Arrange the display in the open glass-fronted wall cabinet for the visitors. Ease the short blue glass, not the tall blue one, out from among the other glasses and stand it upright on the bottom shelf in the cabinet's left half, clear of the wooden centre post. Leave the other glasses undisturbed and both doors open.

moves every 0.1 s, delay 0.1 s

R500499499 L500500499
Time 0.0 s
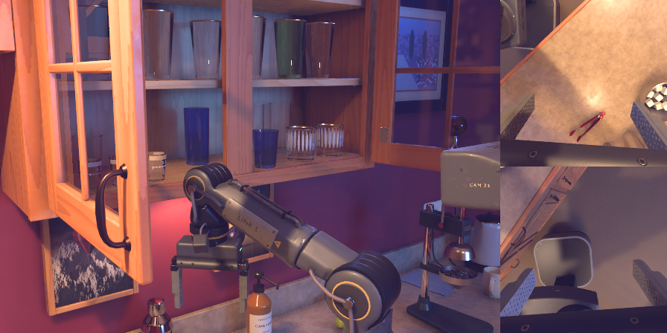C510 R655634502500600500599500483110e667583425 L479605464500600500401500516110e539578425

R500497499 L500497499
R500490499e500491500 L500490499e500491500
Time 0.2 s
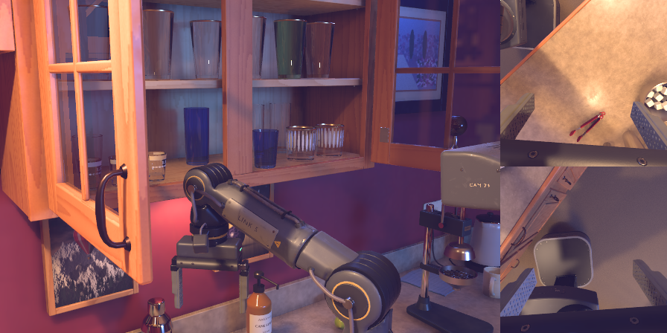C510 R655634502500600500599500483110e667583425 L479605464500600500401500516110e539578425

R500482499e500482500 L500481499e500482500
R500475499e500477500 L500475498e500477500
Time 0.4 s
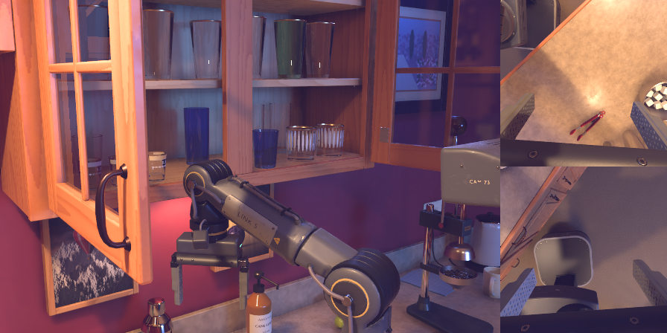C510 R655631502500600500599500483110e667582425 L479602464500600500401500516110e538577425

R500475499e500479500 L500475498e499479500
R500475499e500479500 L500475499e498479500
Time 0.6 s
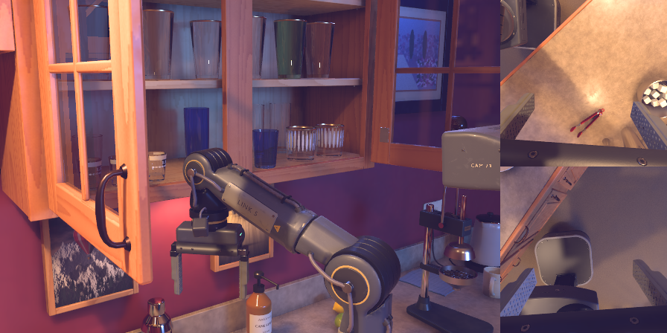C510 R655626502500600500599500483110e667577425 L479597464500600500401500516110e538572425

R500478499e500479500 L500478499e500479500
R500485499e500479499 L500485499e503479499
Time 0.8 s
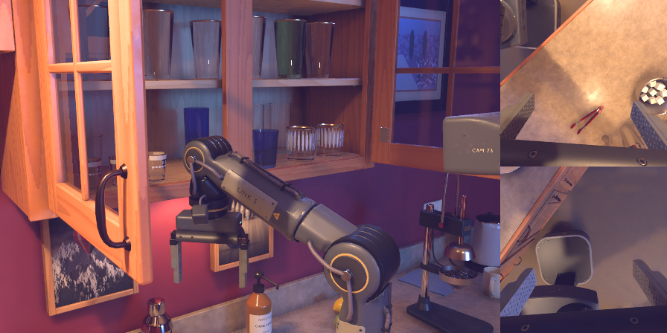C510 R655621502500600500599500483110e667572426 L479591464500600500401500516110e538567425

R500493499e500486499 Le504486499
hold
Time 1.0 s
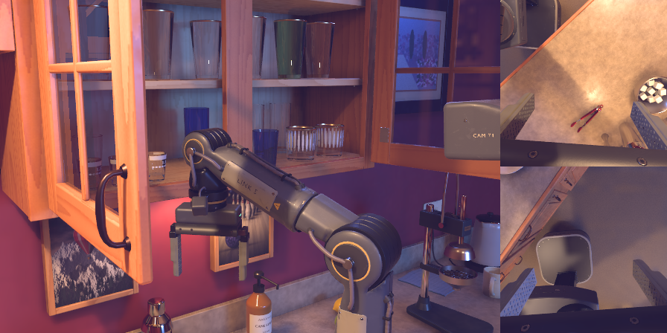C510 R655618502500600500599500483110e667568426 L478589464500600500401500516110e538563425

hold
hold
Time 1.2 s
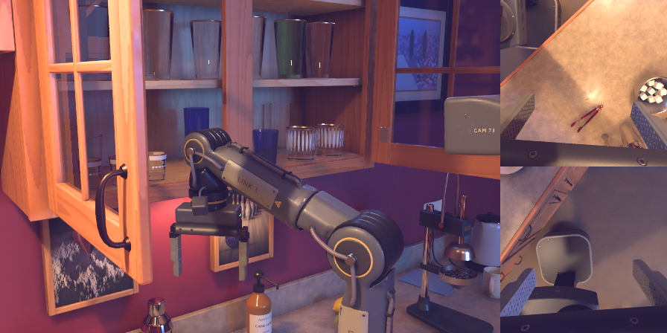C510 R655618502500600500599500484110e667566425 L478589464500600500401500516110e539561425

hold
L501498502500503500500
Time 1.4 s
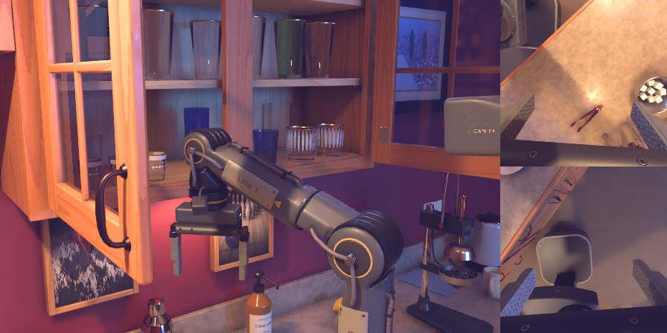C510 R655618502500600500599500483110e667567425 L478589464500600500401500516110e539562425

L502497506501507500500
L504496513502512501500
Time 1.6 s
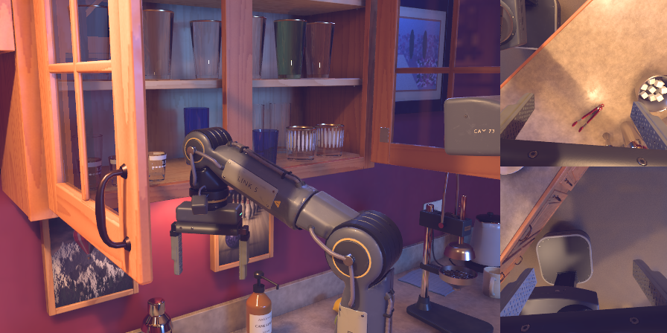C510 R655618502500600500599500483110e667567425 L479589465500600500402500519110e539562425

L505495520502517502497
L507493528502524503500
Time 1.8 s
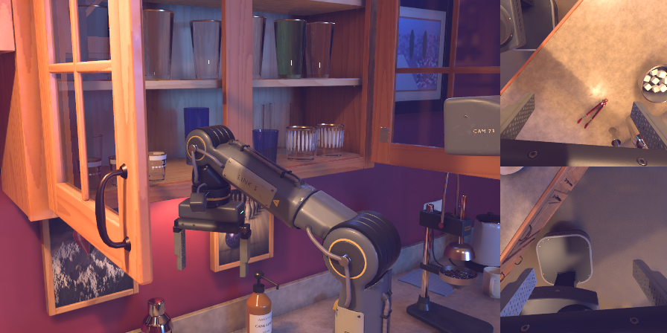C510 R655618502500600500599500483110e667567425 L480588468499600501404499529110e538562425

L509491533503529504496
L511489535504532505500
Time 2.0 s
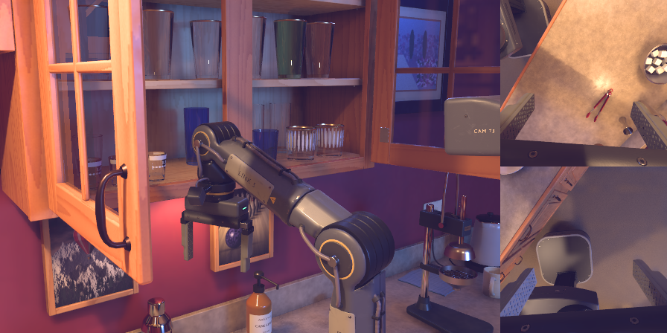C510 R655618502500600500599500483110e667567425 L481586474497600503411496546110e535562424

L512487536504532505500
L512486535504532506500
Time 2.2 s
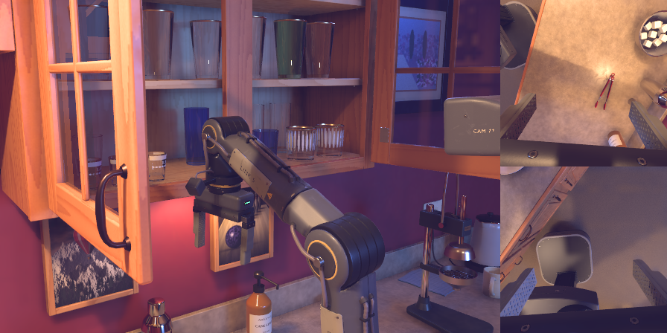C510 R655618502500600500599500484110e667567425 L483584482494600507425491565106e531562424

L513485534504532507496
L514484533504531509500
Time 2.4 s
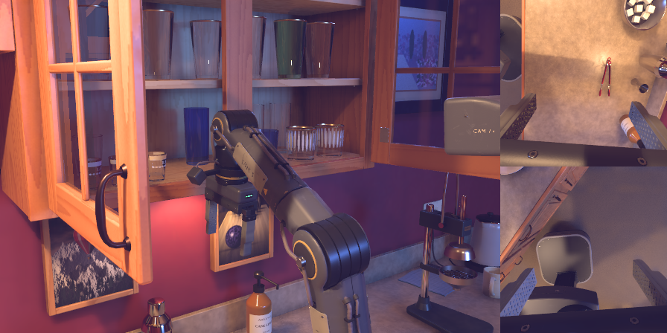C510 R655618502500600500599500484110e667567425 L486581490492599511443486581102e527563426

L514483531505530510500
L515481531505530512500
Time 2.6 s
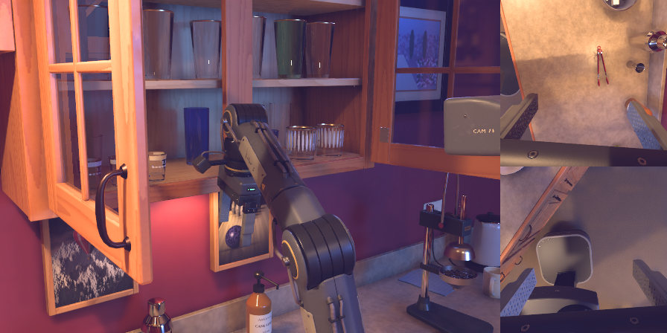C510 R655618502500600500599500483110e667567425 L489578497488598516464481591102e522564427

L515480529505528513496
L516478530506528515500
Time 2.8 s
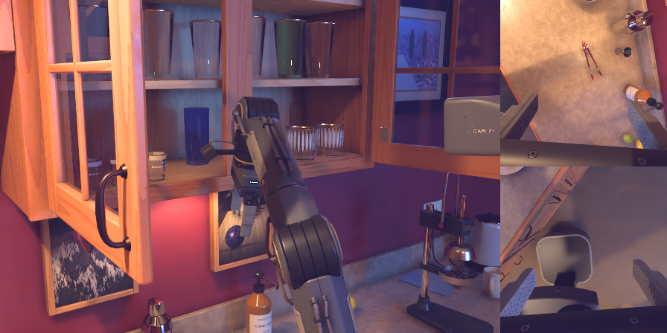C510 R655618502500600500599500483110e667567425 L492574504483596522486476596098e518564430

L516477529507527517500
R501499498 L517475528508526519500
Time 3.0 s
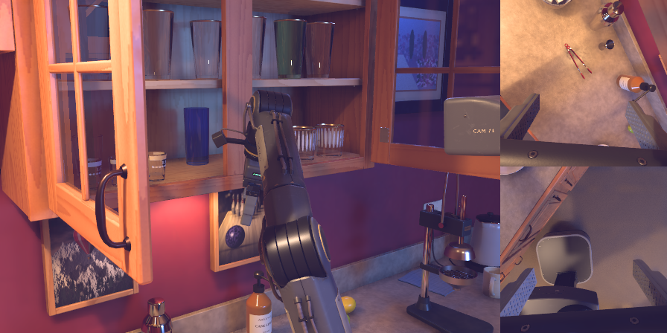C510 R655618502500600500599500483110e667567425 L495569510478593530509471595098e514566433

L517474526508523520495
L517473525509521523500
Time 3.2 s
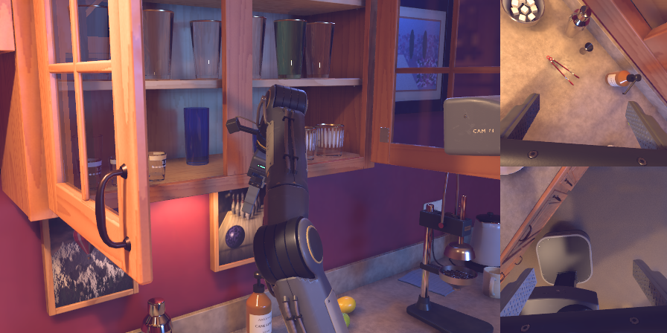C510 R655618502500600500599500484110e667567425 L499564516471587540531469590093e512567436

L517473525510518524500
L517472524512516525500
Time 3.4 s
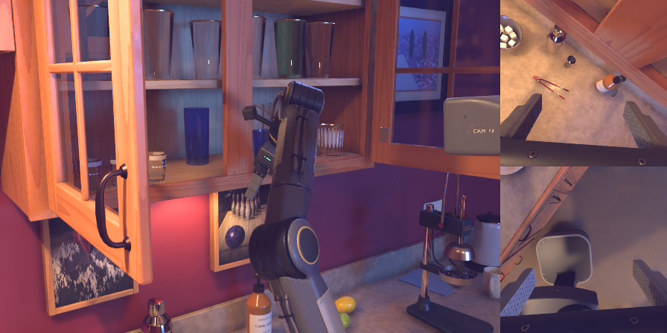C510 R655618502500600500599500484110e667567425 L502559522464579550549470582093e510568439

L517471525513514527496
L515472523514511528500
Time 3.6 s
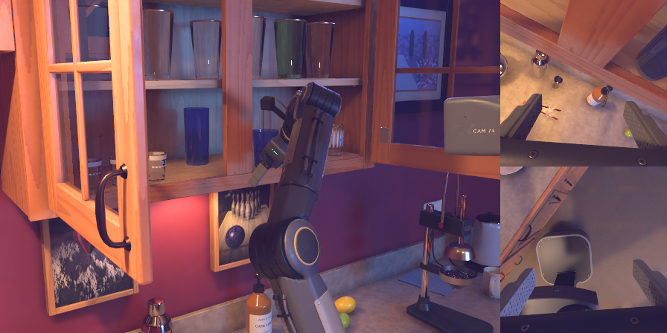C510 R655618502500600500599500483110e667567425 L506553527456566561563474573089e510568439

L515474523515509527500
L514474522516507527500
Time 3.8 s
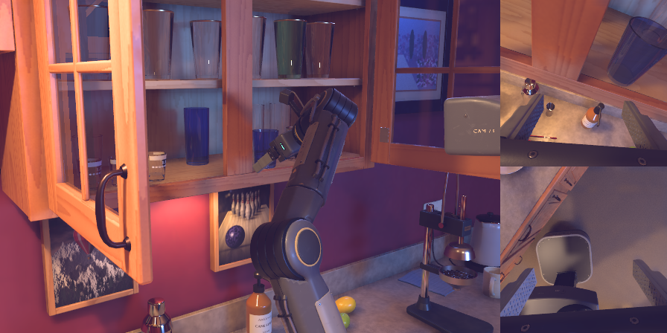C510 R655618502500600500599500483110e667567425 L509547533449550570573481566089e511567438

L513475521517505527497
L511479519516503524500
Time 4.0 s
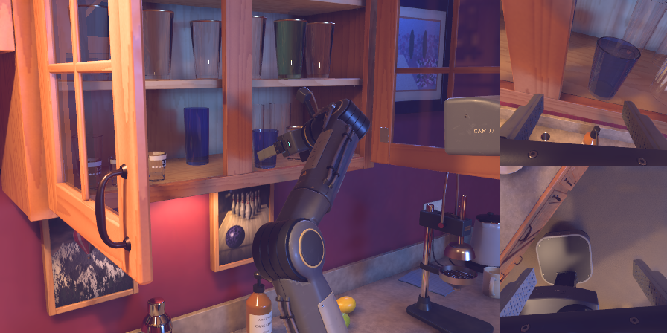C510 R655618502500600500599500483110e667567425 L512541538445531577579489561086e512567436

L508483514514502519500
L506488509510501513500
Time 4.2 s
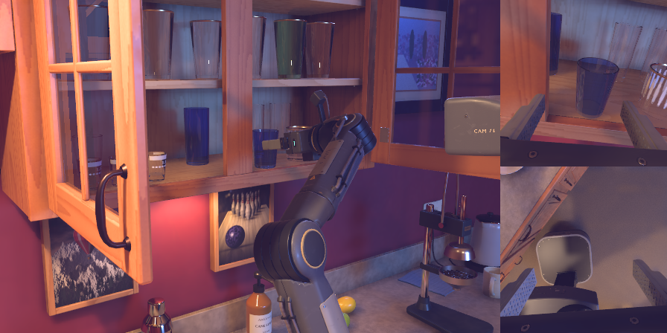C510 R655618502500600500599500483110e667567425 L515537542442513581581496558086e512567435

L504492504506500508500
L502496502503500504500
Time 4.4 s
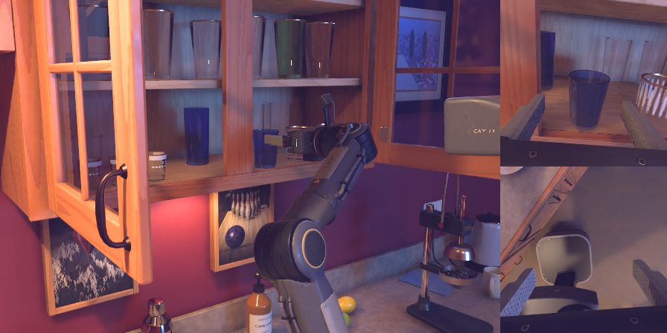C510 R655618502500600500599500483110e667567425 L516535543442503582582499558086e512566435

hold
hold
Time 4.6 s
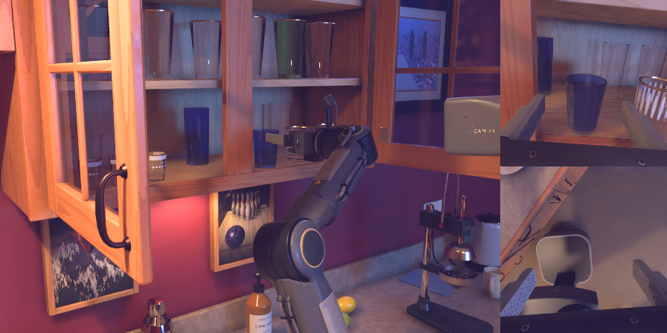C510 R655618502500600500599500483110e667567425 L516535544442500582582500558086e512567436

hold
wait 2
L499499497
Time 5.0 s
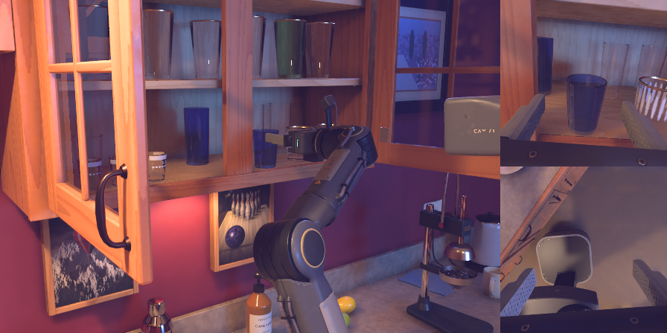C510 R655618502500600500599500483110e667567425 L516535544442500582582500558086e512567435

hold
hold
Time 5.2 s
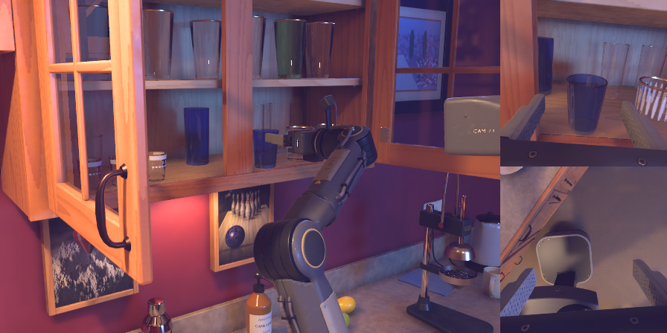C510 R655618502500600500599500483110e667567425 L516535544442500582582500558086e512567435

hold
L497500504
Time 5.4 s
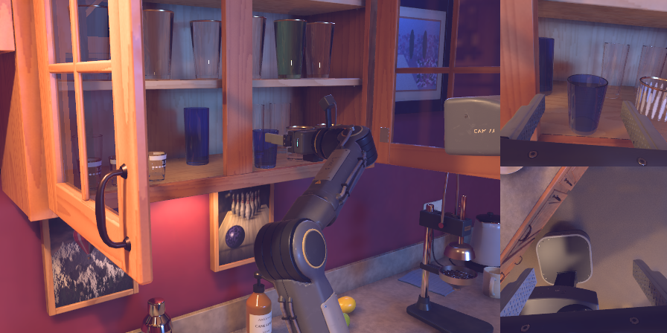C510 R655618502500600500599500483110e667567425 L516535544442500582582500558086e512566435

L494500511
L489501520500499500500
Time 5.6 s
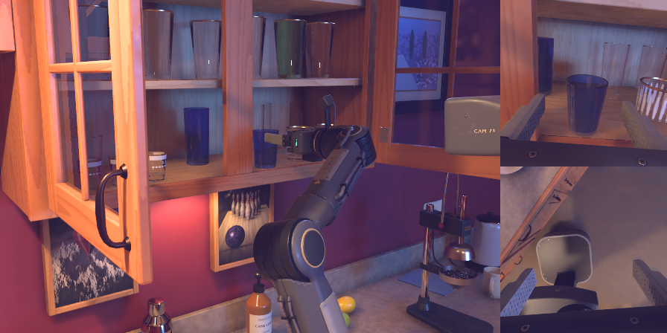C510 R655618502500600500599500483110e667567425 L515535545442500582582500558086e512567436

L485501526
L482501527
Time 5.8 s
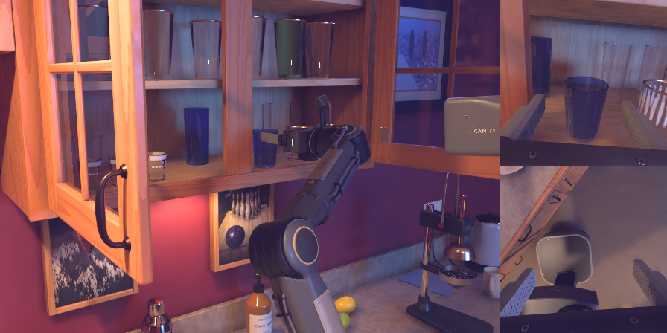C510 R655618502500600500599500483110e667567425 L513535550442500581581500558086e510568440

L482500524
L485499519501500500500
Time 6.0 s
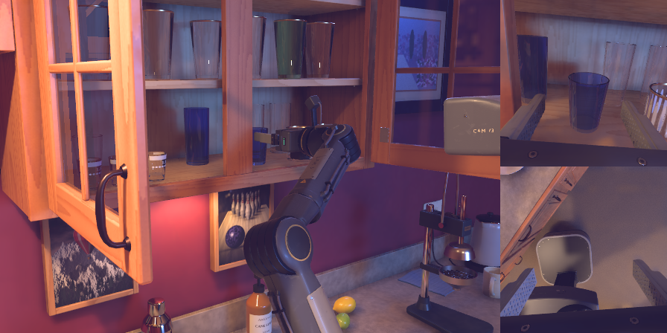C510 R655618502500600500599500484110e667567425 L509536556441501581581500559086e508570447

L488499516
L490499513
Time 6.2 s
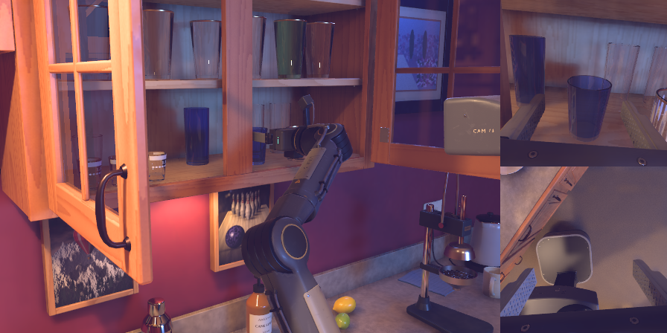C510 R655618502500600500599500483110e667567425 L506535560441500581581500559086e507571451

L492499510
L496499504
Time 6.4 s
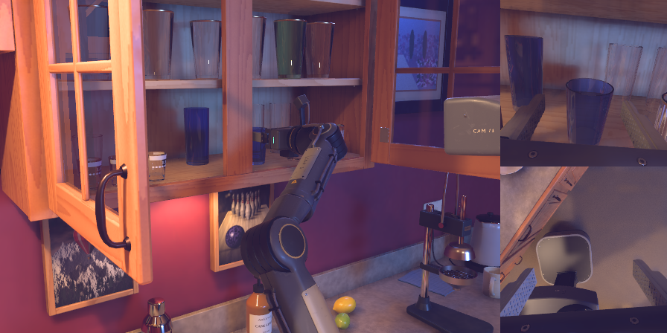C510 R655618502500600500599500483110e667567425 L503535563441500581581500559086e507572454

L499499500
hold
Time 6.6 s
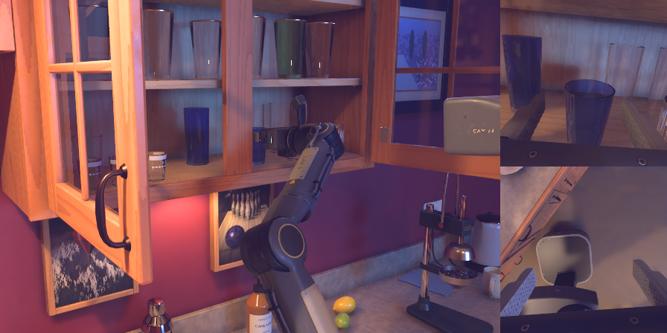C510 R655618502500600500599500483110e667567425 L503535564441500581581500559086e507573455

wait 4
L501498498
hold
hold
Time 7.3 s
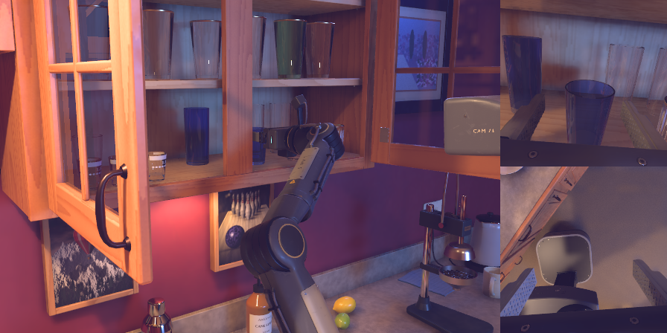C510 R655618502500600500599500483110e667567425 L503535564441500581581500559086e507573455

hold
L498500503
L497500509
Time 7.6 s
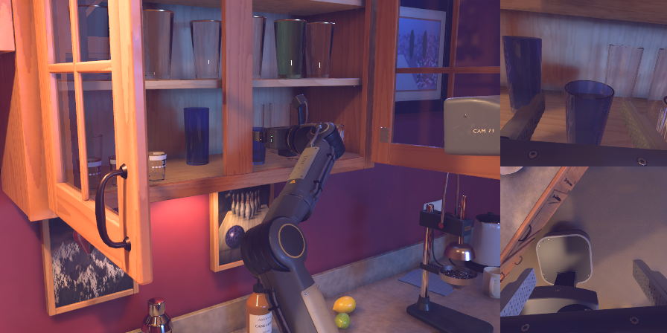C510 R655618502500600500599500483110e667567425 L503535564441500581581500559086e507573455

L494500516
L491500520
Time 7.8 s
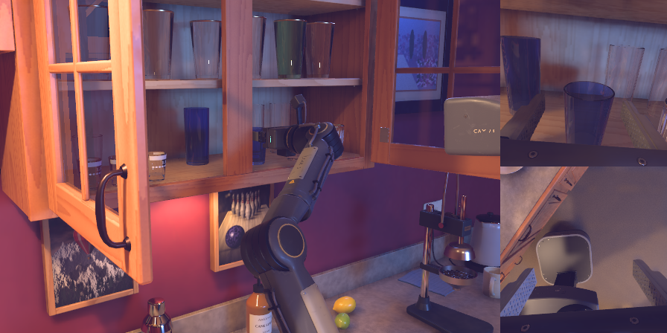C510 R655618502500600500599500483110e667567425 L502535566441500581581500559086e507573457

L489500519
L490499514e500509519
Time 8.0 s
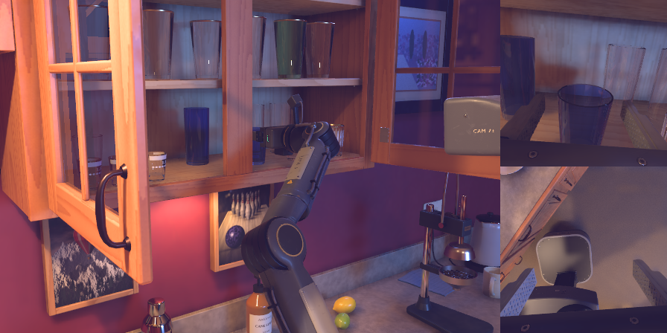C510 R655618502500600500599500483110e667567425 L500535571441500581581500559086e507575462

L492498509
L494499507
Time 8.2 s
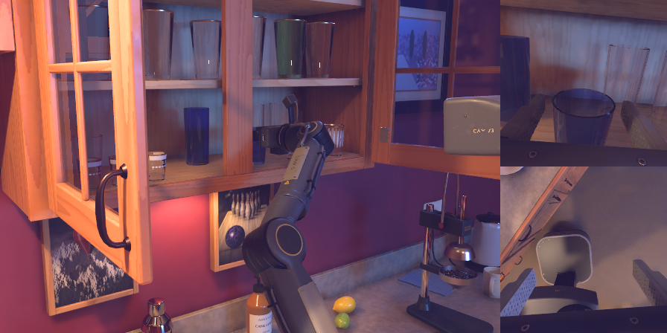C510 R655618502500600500599500483110e667567425 L498536575441500581581500559086e507577466

L497499503
hold
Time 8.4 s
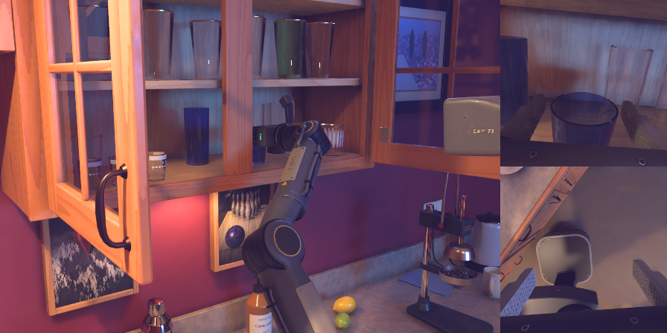C510 R655618502500600500599500483110e667567425 L497535577441500581581500559086e507578468

hold
hold
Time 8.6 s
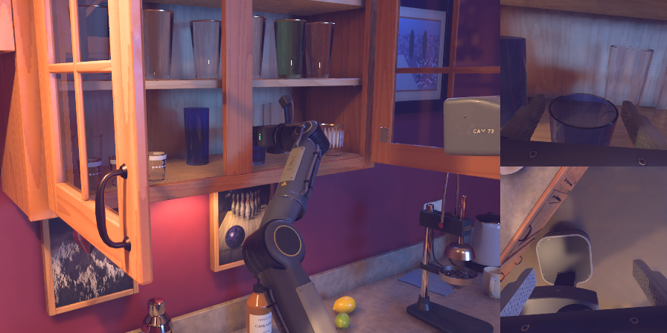C510 R655618502500600500599500483110e667567425 L496536577441500581581500559086e507578468

L500499499500500500460
L501499499500500500460
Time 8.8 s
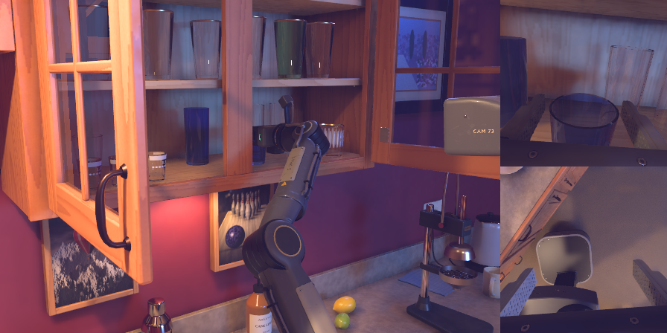C510 R655618502500600500599500483110e667567425 L496535577441500581581500559086e507578468

L501499499500500500460
L500499498
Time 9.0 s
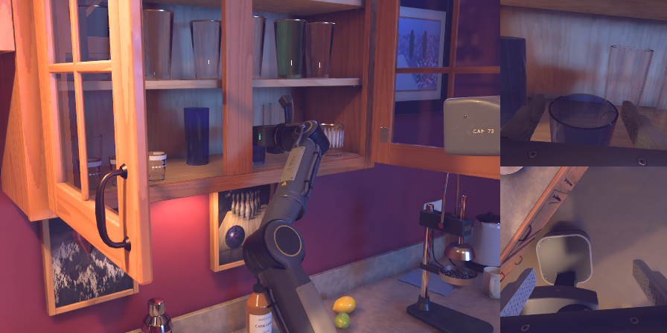C510 R655618502500600500599500483110e667567425 L496535577441500581581500559086e508578468

hold
L500499498500500500460
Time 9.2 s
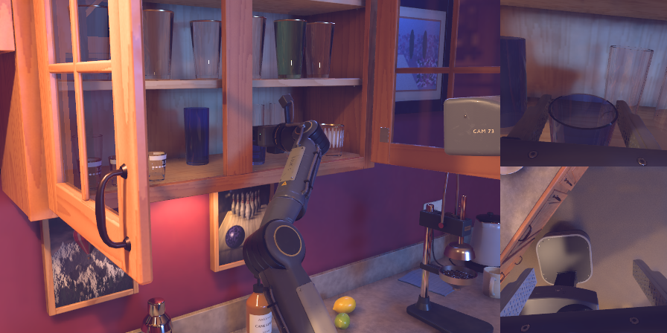C510 R655618502500600500599500483110e667567425 L496535577441500581581500559066e508578468

L501499498500500500490
L501499498500500500490
L501499498500500500490
L502495496
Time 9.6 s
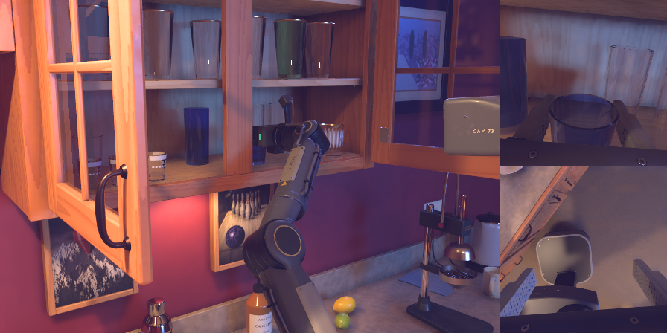C510 R655618502500600500599500483110e667567425 L496535577441500581581500559065e508578468

L504491493
L508491488
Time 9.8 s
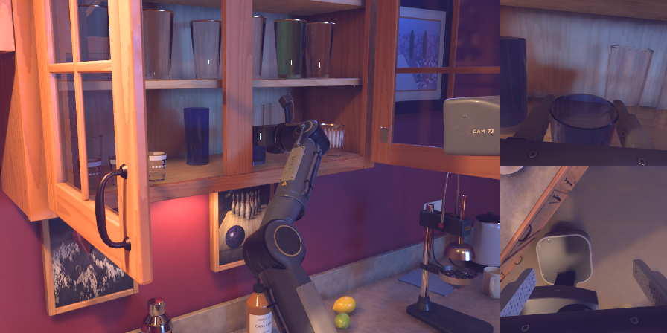C510 R655618502500600500599500483110e667567425 L497535577441500581581500559065e508578468

L512493482
L518495473
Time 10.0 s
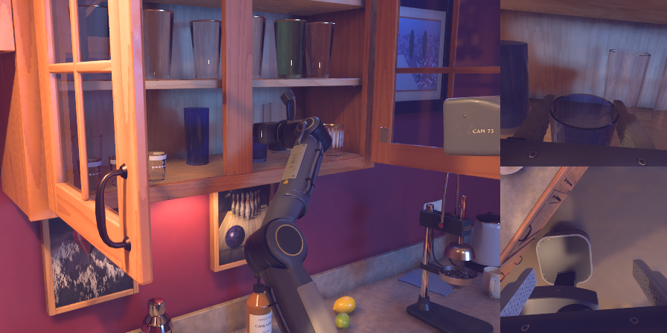C510 R655618502500600500599500483110e667567425 L498533575441500581581500559065e508577467

L522498467
L525499464
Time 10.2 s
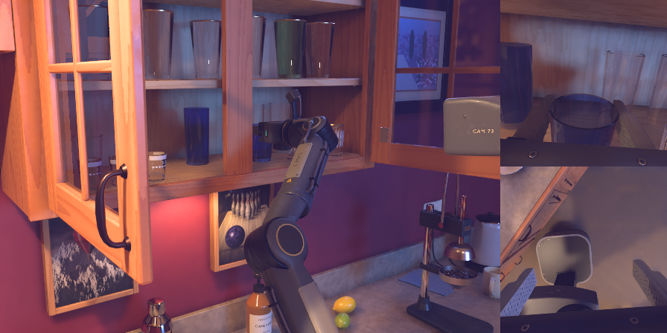C510 R655618502500600500599500483110e667567425 L501532570441500581581500559065e508575463

L525499464
L524499464
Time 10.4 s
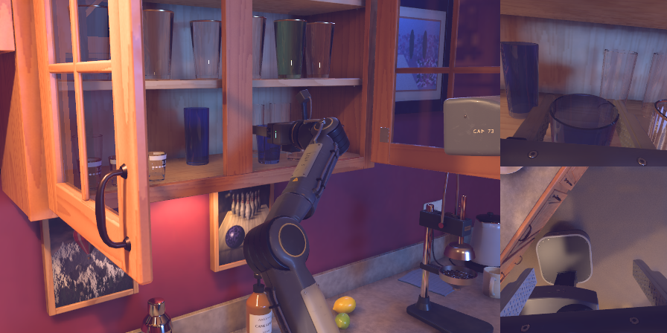C510 R655618502500600500599500483110e667567425 L506532563441500581581500559065e508573456

L520499462
L510498459
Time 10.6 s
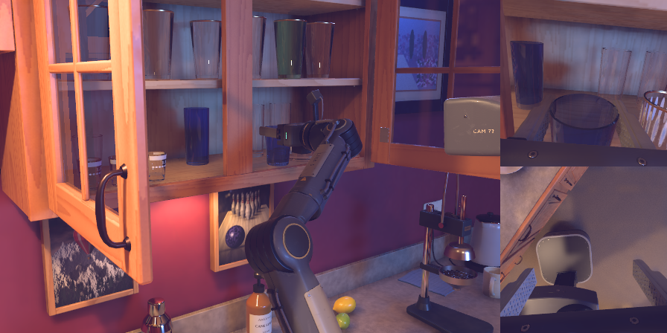C510 R655618502500600500599500483110e667567425 L512532555441500581581500559065e509570450

L499498457500501500500
L483500460500502500500
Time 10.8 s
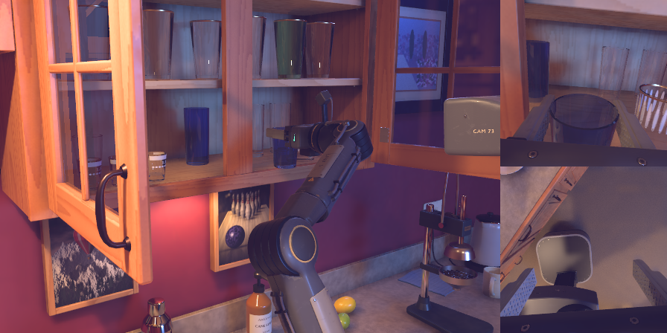C510 R655618502500600499599500484110e667567425 L515532547441500581581500559065e511568441

L469500462499502500500
L457499464499503500500
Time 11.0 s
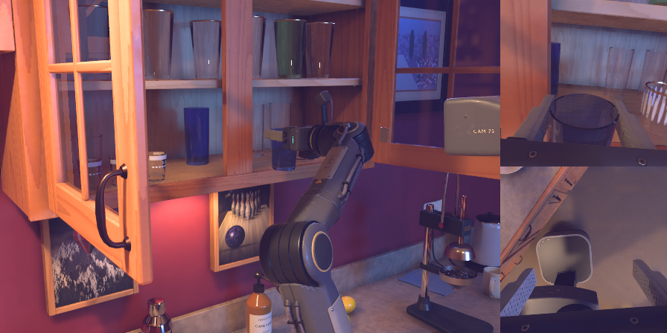C510 R655618502500600500599500484110e667567425 L512532539442499582582500558065e516565426

L453499468500503499500
L451499470500502499500
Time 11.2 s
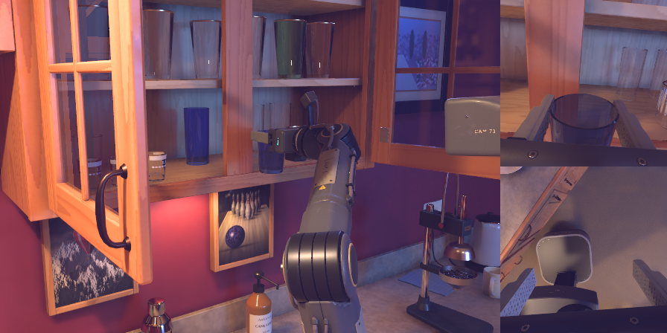C510 R655618502500600500599500483110e667567425 L503532531444500583583501556065e522565413

L452499471500502500500
L456499472500502500500
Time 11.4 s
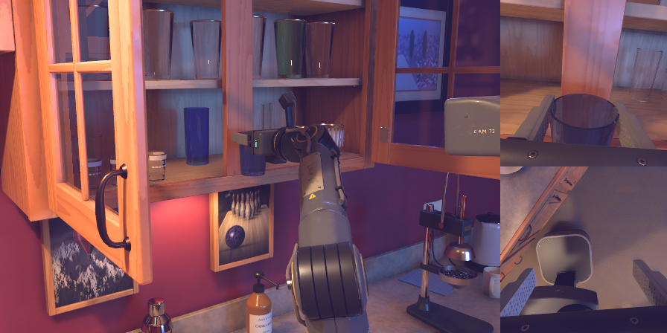C510 R655618502500600500599500483110e667567425 L493532525446500584584500554065e523567406

L460499475500502500500
L471499481
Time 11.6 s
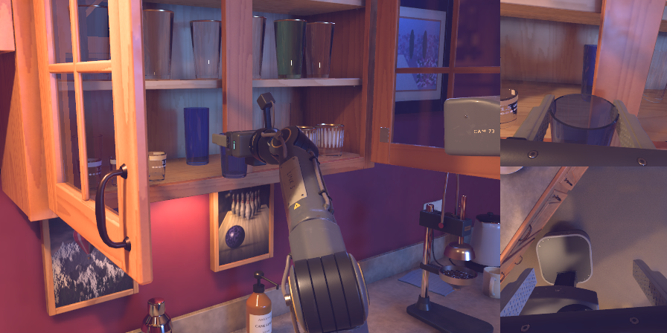C510 R655618502500600500599500484110e667567425 L483532519447500585585500553065e522569401

L481499487
L492499494
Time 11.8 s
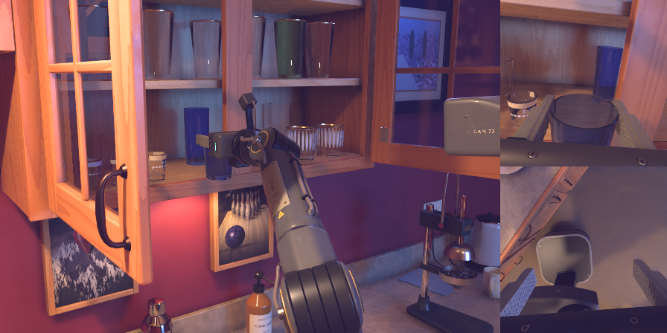C510 R655618502500600500599500484110e667567425 L476532515449500586586500551065e519571398

hold
hold
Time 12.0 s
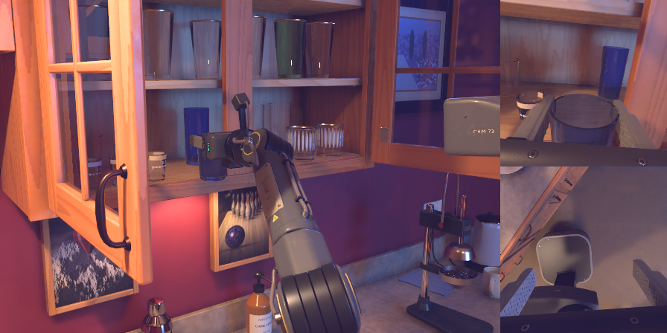C510 R655618502500600500599500483110e667567425 L474532514448500586586500552065e518571398

hold
L497499504
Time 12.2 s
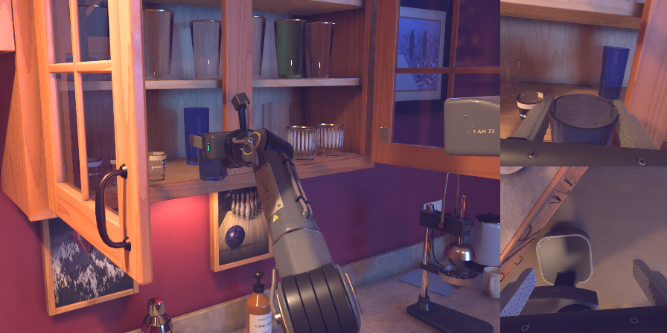C510 R655618502500600500599500483110e667567425 L474532514448500586586500552065e519571398

L492499510
L487500518
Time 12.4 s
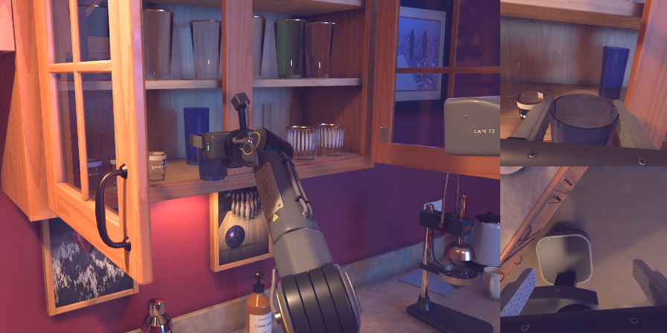C510 R655618502500600500599500483110e667567425 L473532515448500585585500552065e518571398

L483499524
L482499526
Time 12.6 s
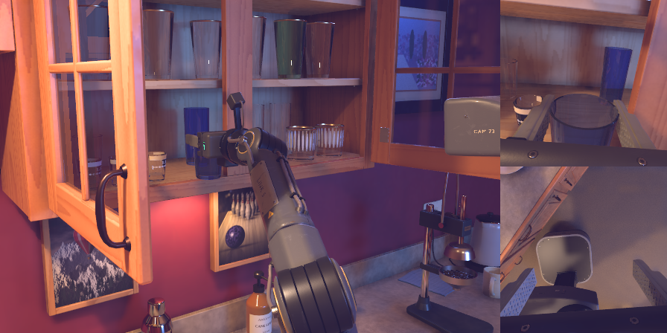C510 R655618502500600500599500483110e667567425 L471532518448500586586500552065e517570402

L483499526
L484499524
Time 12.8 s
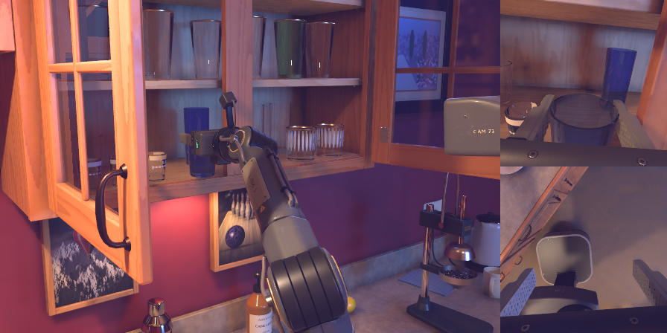C510 R655618502500600500599500483110e667567425 L467532524448501586586500552065e515569408

L486499523
L487502521
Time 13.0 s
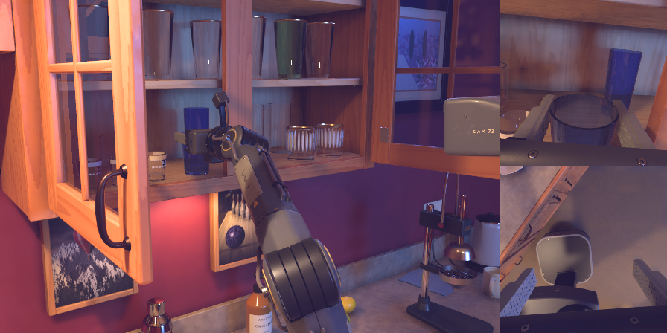C510 R655618502500600500599500484110e667567425 L463532530448501586586500552065e514568413

L489506518
L494507510
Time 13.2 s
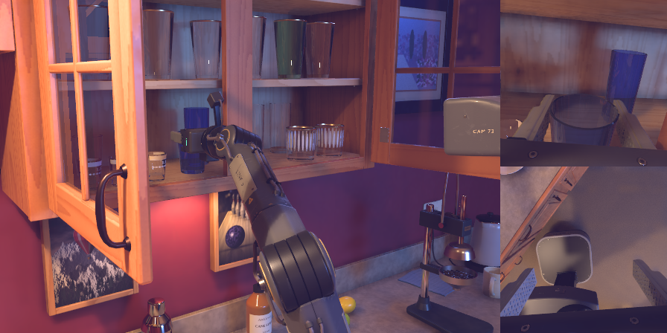C510 R655618502500600500599500484110e667567425 L460533535448501586586500552065e513567418

L498506503
hold
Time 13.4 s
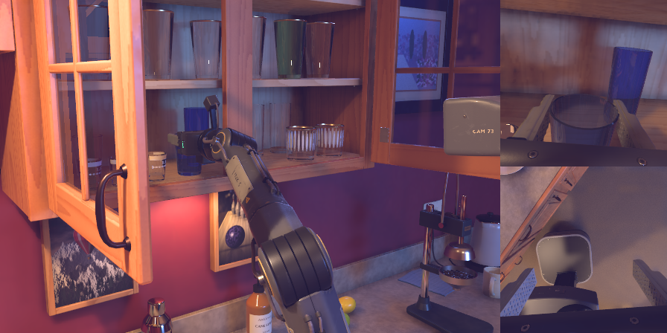C510 R655618502500600500599500483110e667567425 L459535538448500586586500552065e513567421

hold
hold
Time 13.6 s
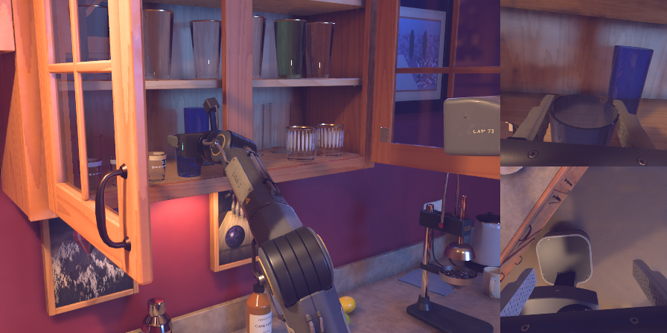C510 R655618502500600500599500483110e667567425 L459535538448500586586500552065e513567421

L500501499500500500514
hold
hold
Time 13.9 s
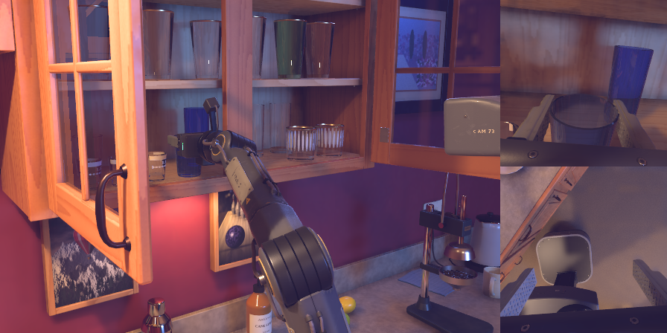C510 R655618502500600500599500483110e667567425 L458535538448500586586500552065e513567421

hold
hold
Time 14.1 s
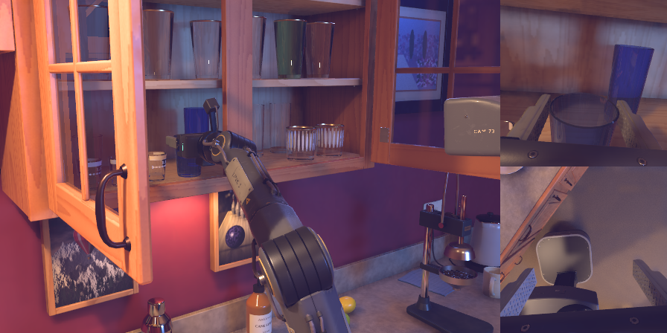C510 R655618502500600500599500483110e667567425 L458536538448500586586500552079e513567421

hold
L502498497
L504497492
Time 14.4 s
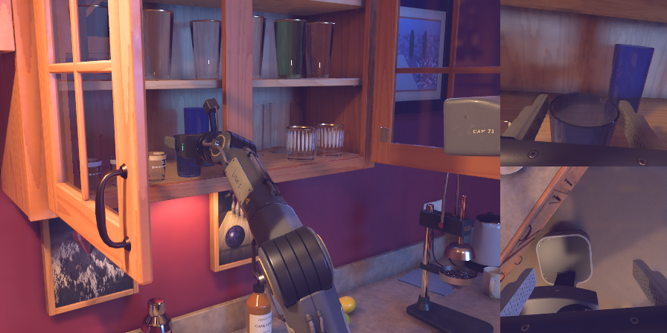C510 R655618502500600500599500484110e667567425 L458536539448500585585500552079e513567421

L507497486
L512495479
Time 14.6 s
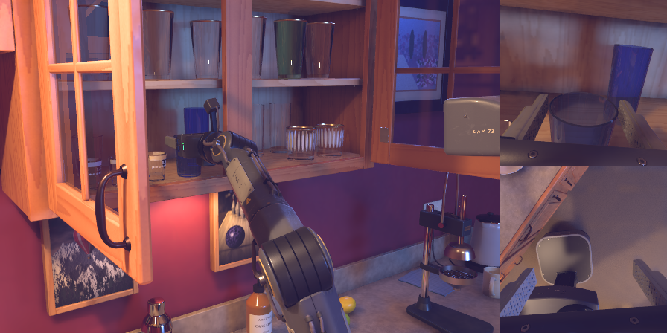C510 R655618502500600500599500484110e667567425 L459536538448500586586500552079e513567420

L516495473
L519494468
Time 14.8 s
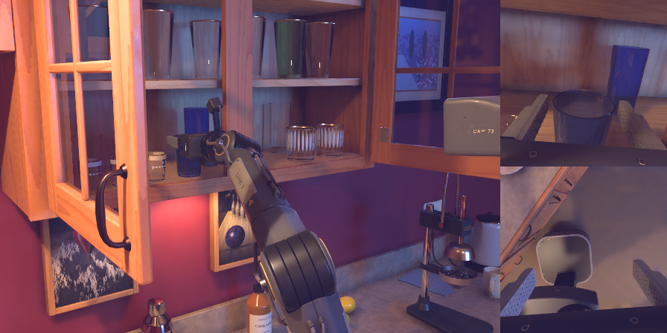C510 R655618502500600500599500483110e667567425 L462535532448500585585500552079e514568413

L521495465
L523496461
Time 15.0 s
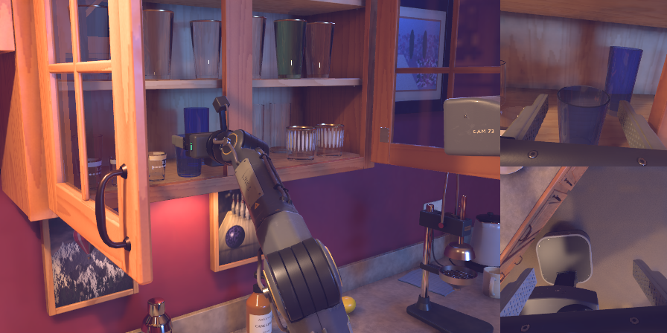C510 R655618502500600500599500483110e667567425 L465534528448500585585500552079e515568410

L524497458e511510463
L525497457e512512464
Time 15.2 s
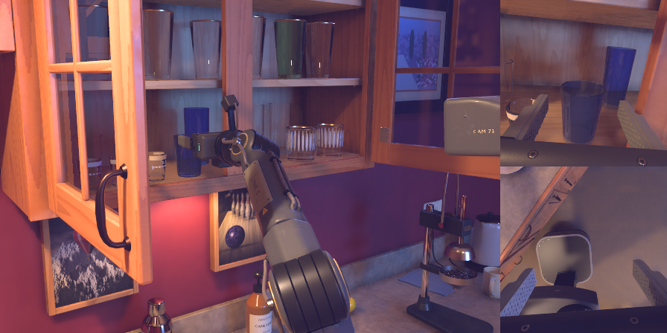C510 R655618502500600500599500483110e667567425 L470533520448500585585500552079e517570402

L524497460e510513468
L517497470e506510478
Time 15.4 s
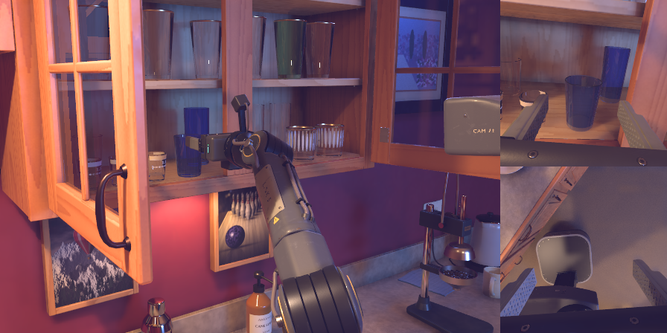C510 R655618502500600500599500484110e667567425 L475533511448500585585500552079e519572394

L510498482
L505499492
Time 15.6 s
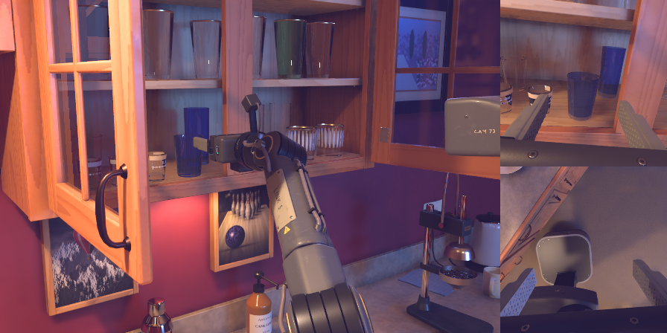C510 R655618502500600500599500483110e667567425 L480532503448500585585500552079e521575388

hold
hold
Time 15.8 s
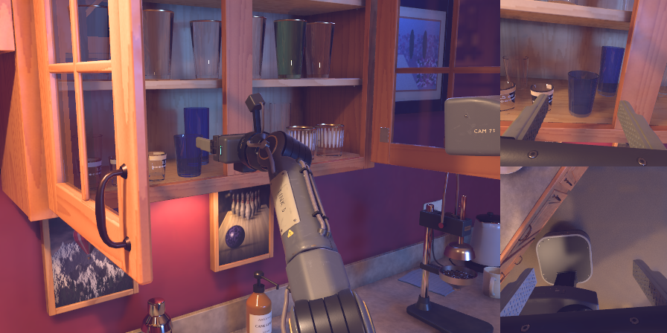C510 R655618502500600500599500483110e667567425 L480532502448500585585500552079e521576388

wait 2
L500500499
hold
L500500500
hold
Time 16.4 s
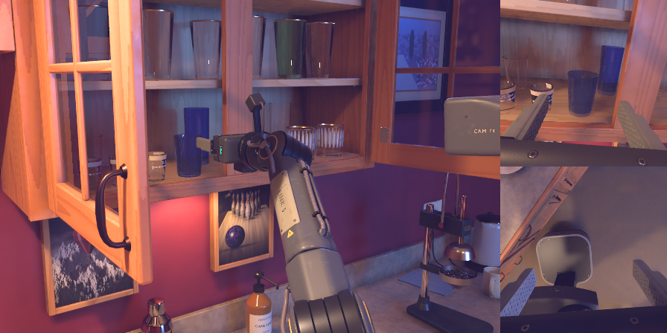C510 R655618502500600500599500483110e667567425 L480532502448500586586500552079e521576388

hold
hold
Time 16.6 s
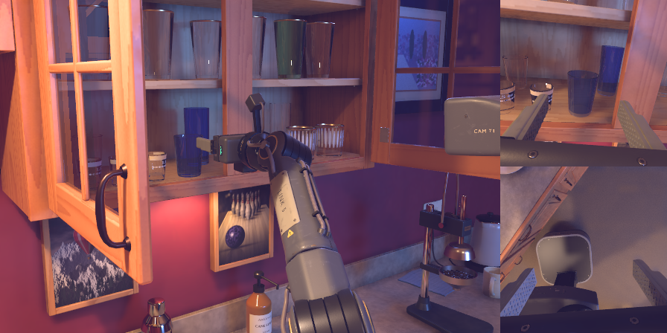C510 R655618502500600500599500483110e667567425 L480532502448500586586500552079e521575388

hold
hold
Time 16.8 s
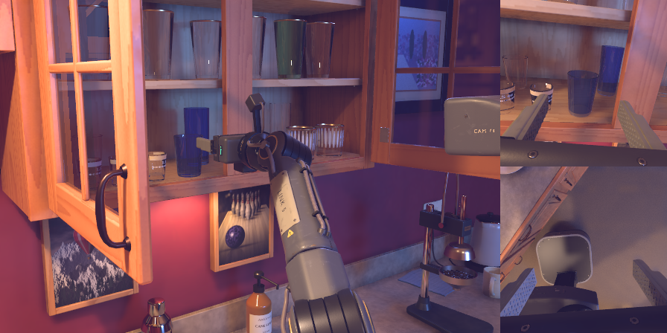C510 R655618502500600500599500483110e667567425 L480532502448500585585500552079e521575388

hold
hold
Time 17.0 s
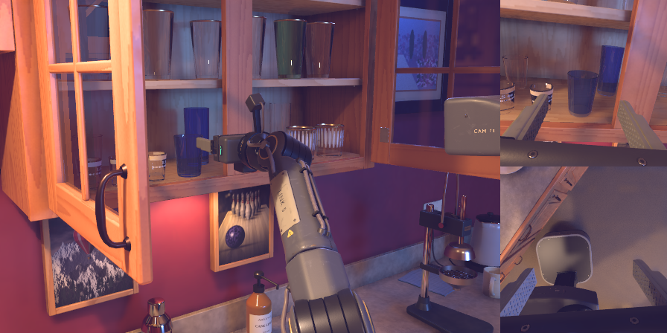C510 R655618502500600500599500483110e667567425 L480532502448500585585500552079e521575388

hold
hold
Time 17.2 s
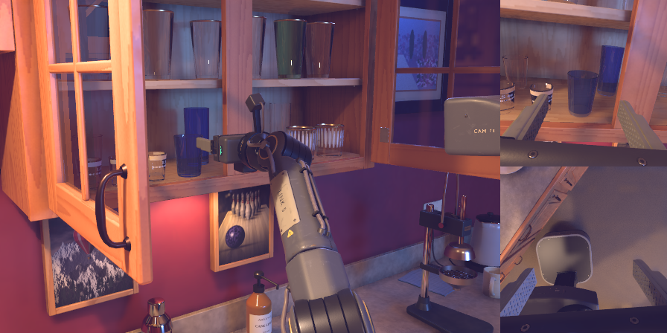C510 R655618502500600500599500483110e667567425 L480532502448500585585500552079e521575388

done
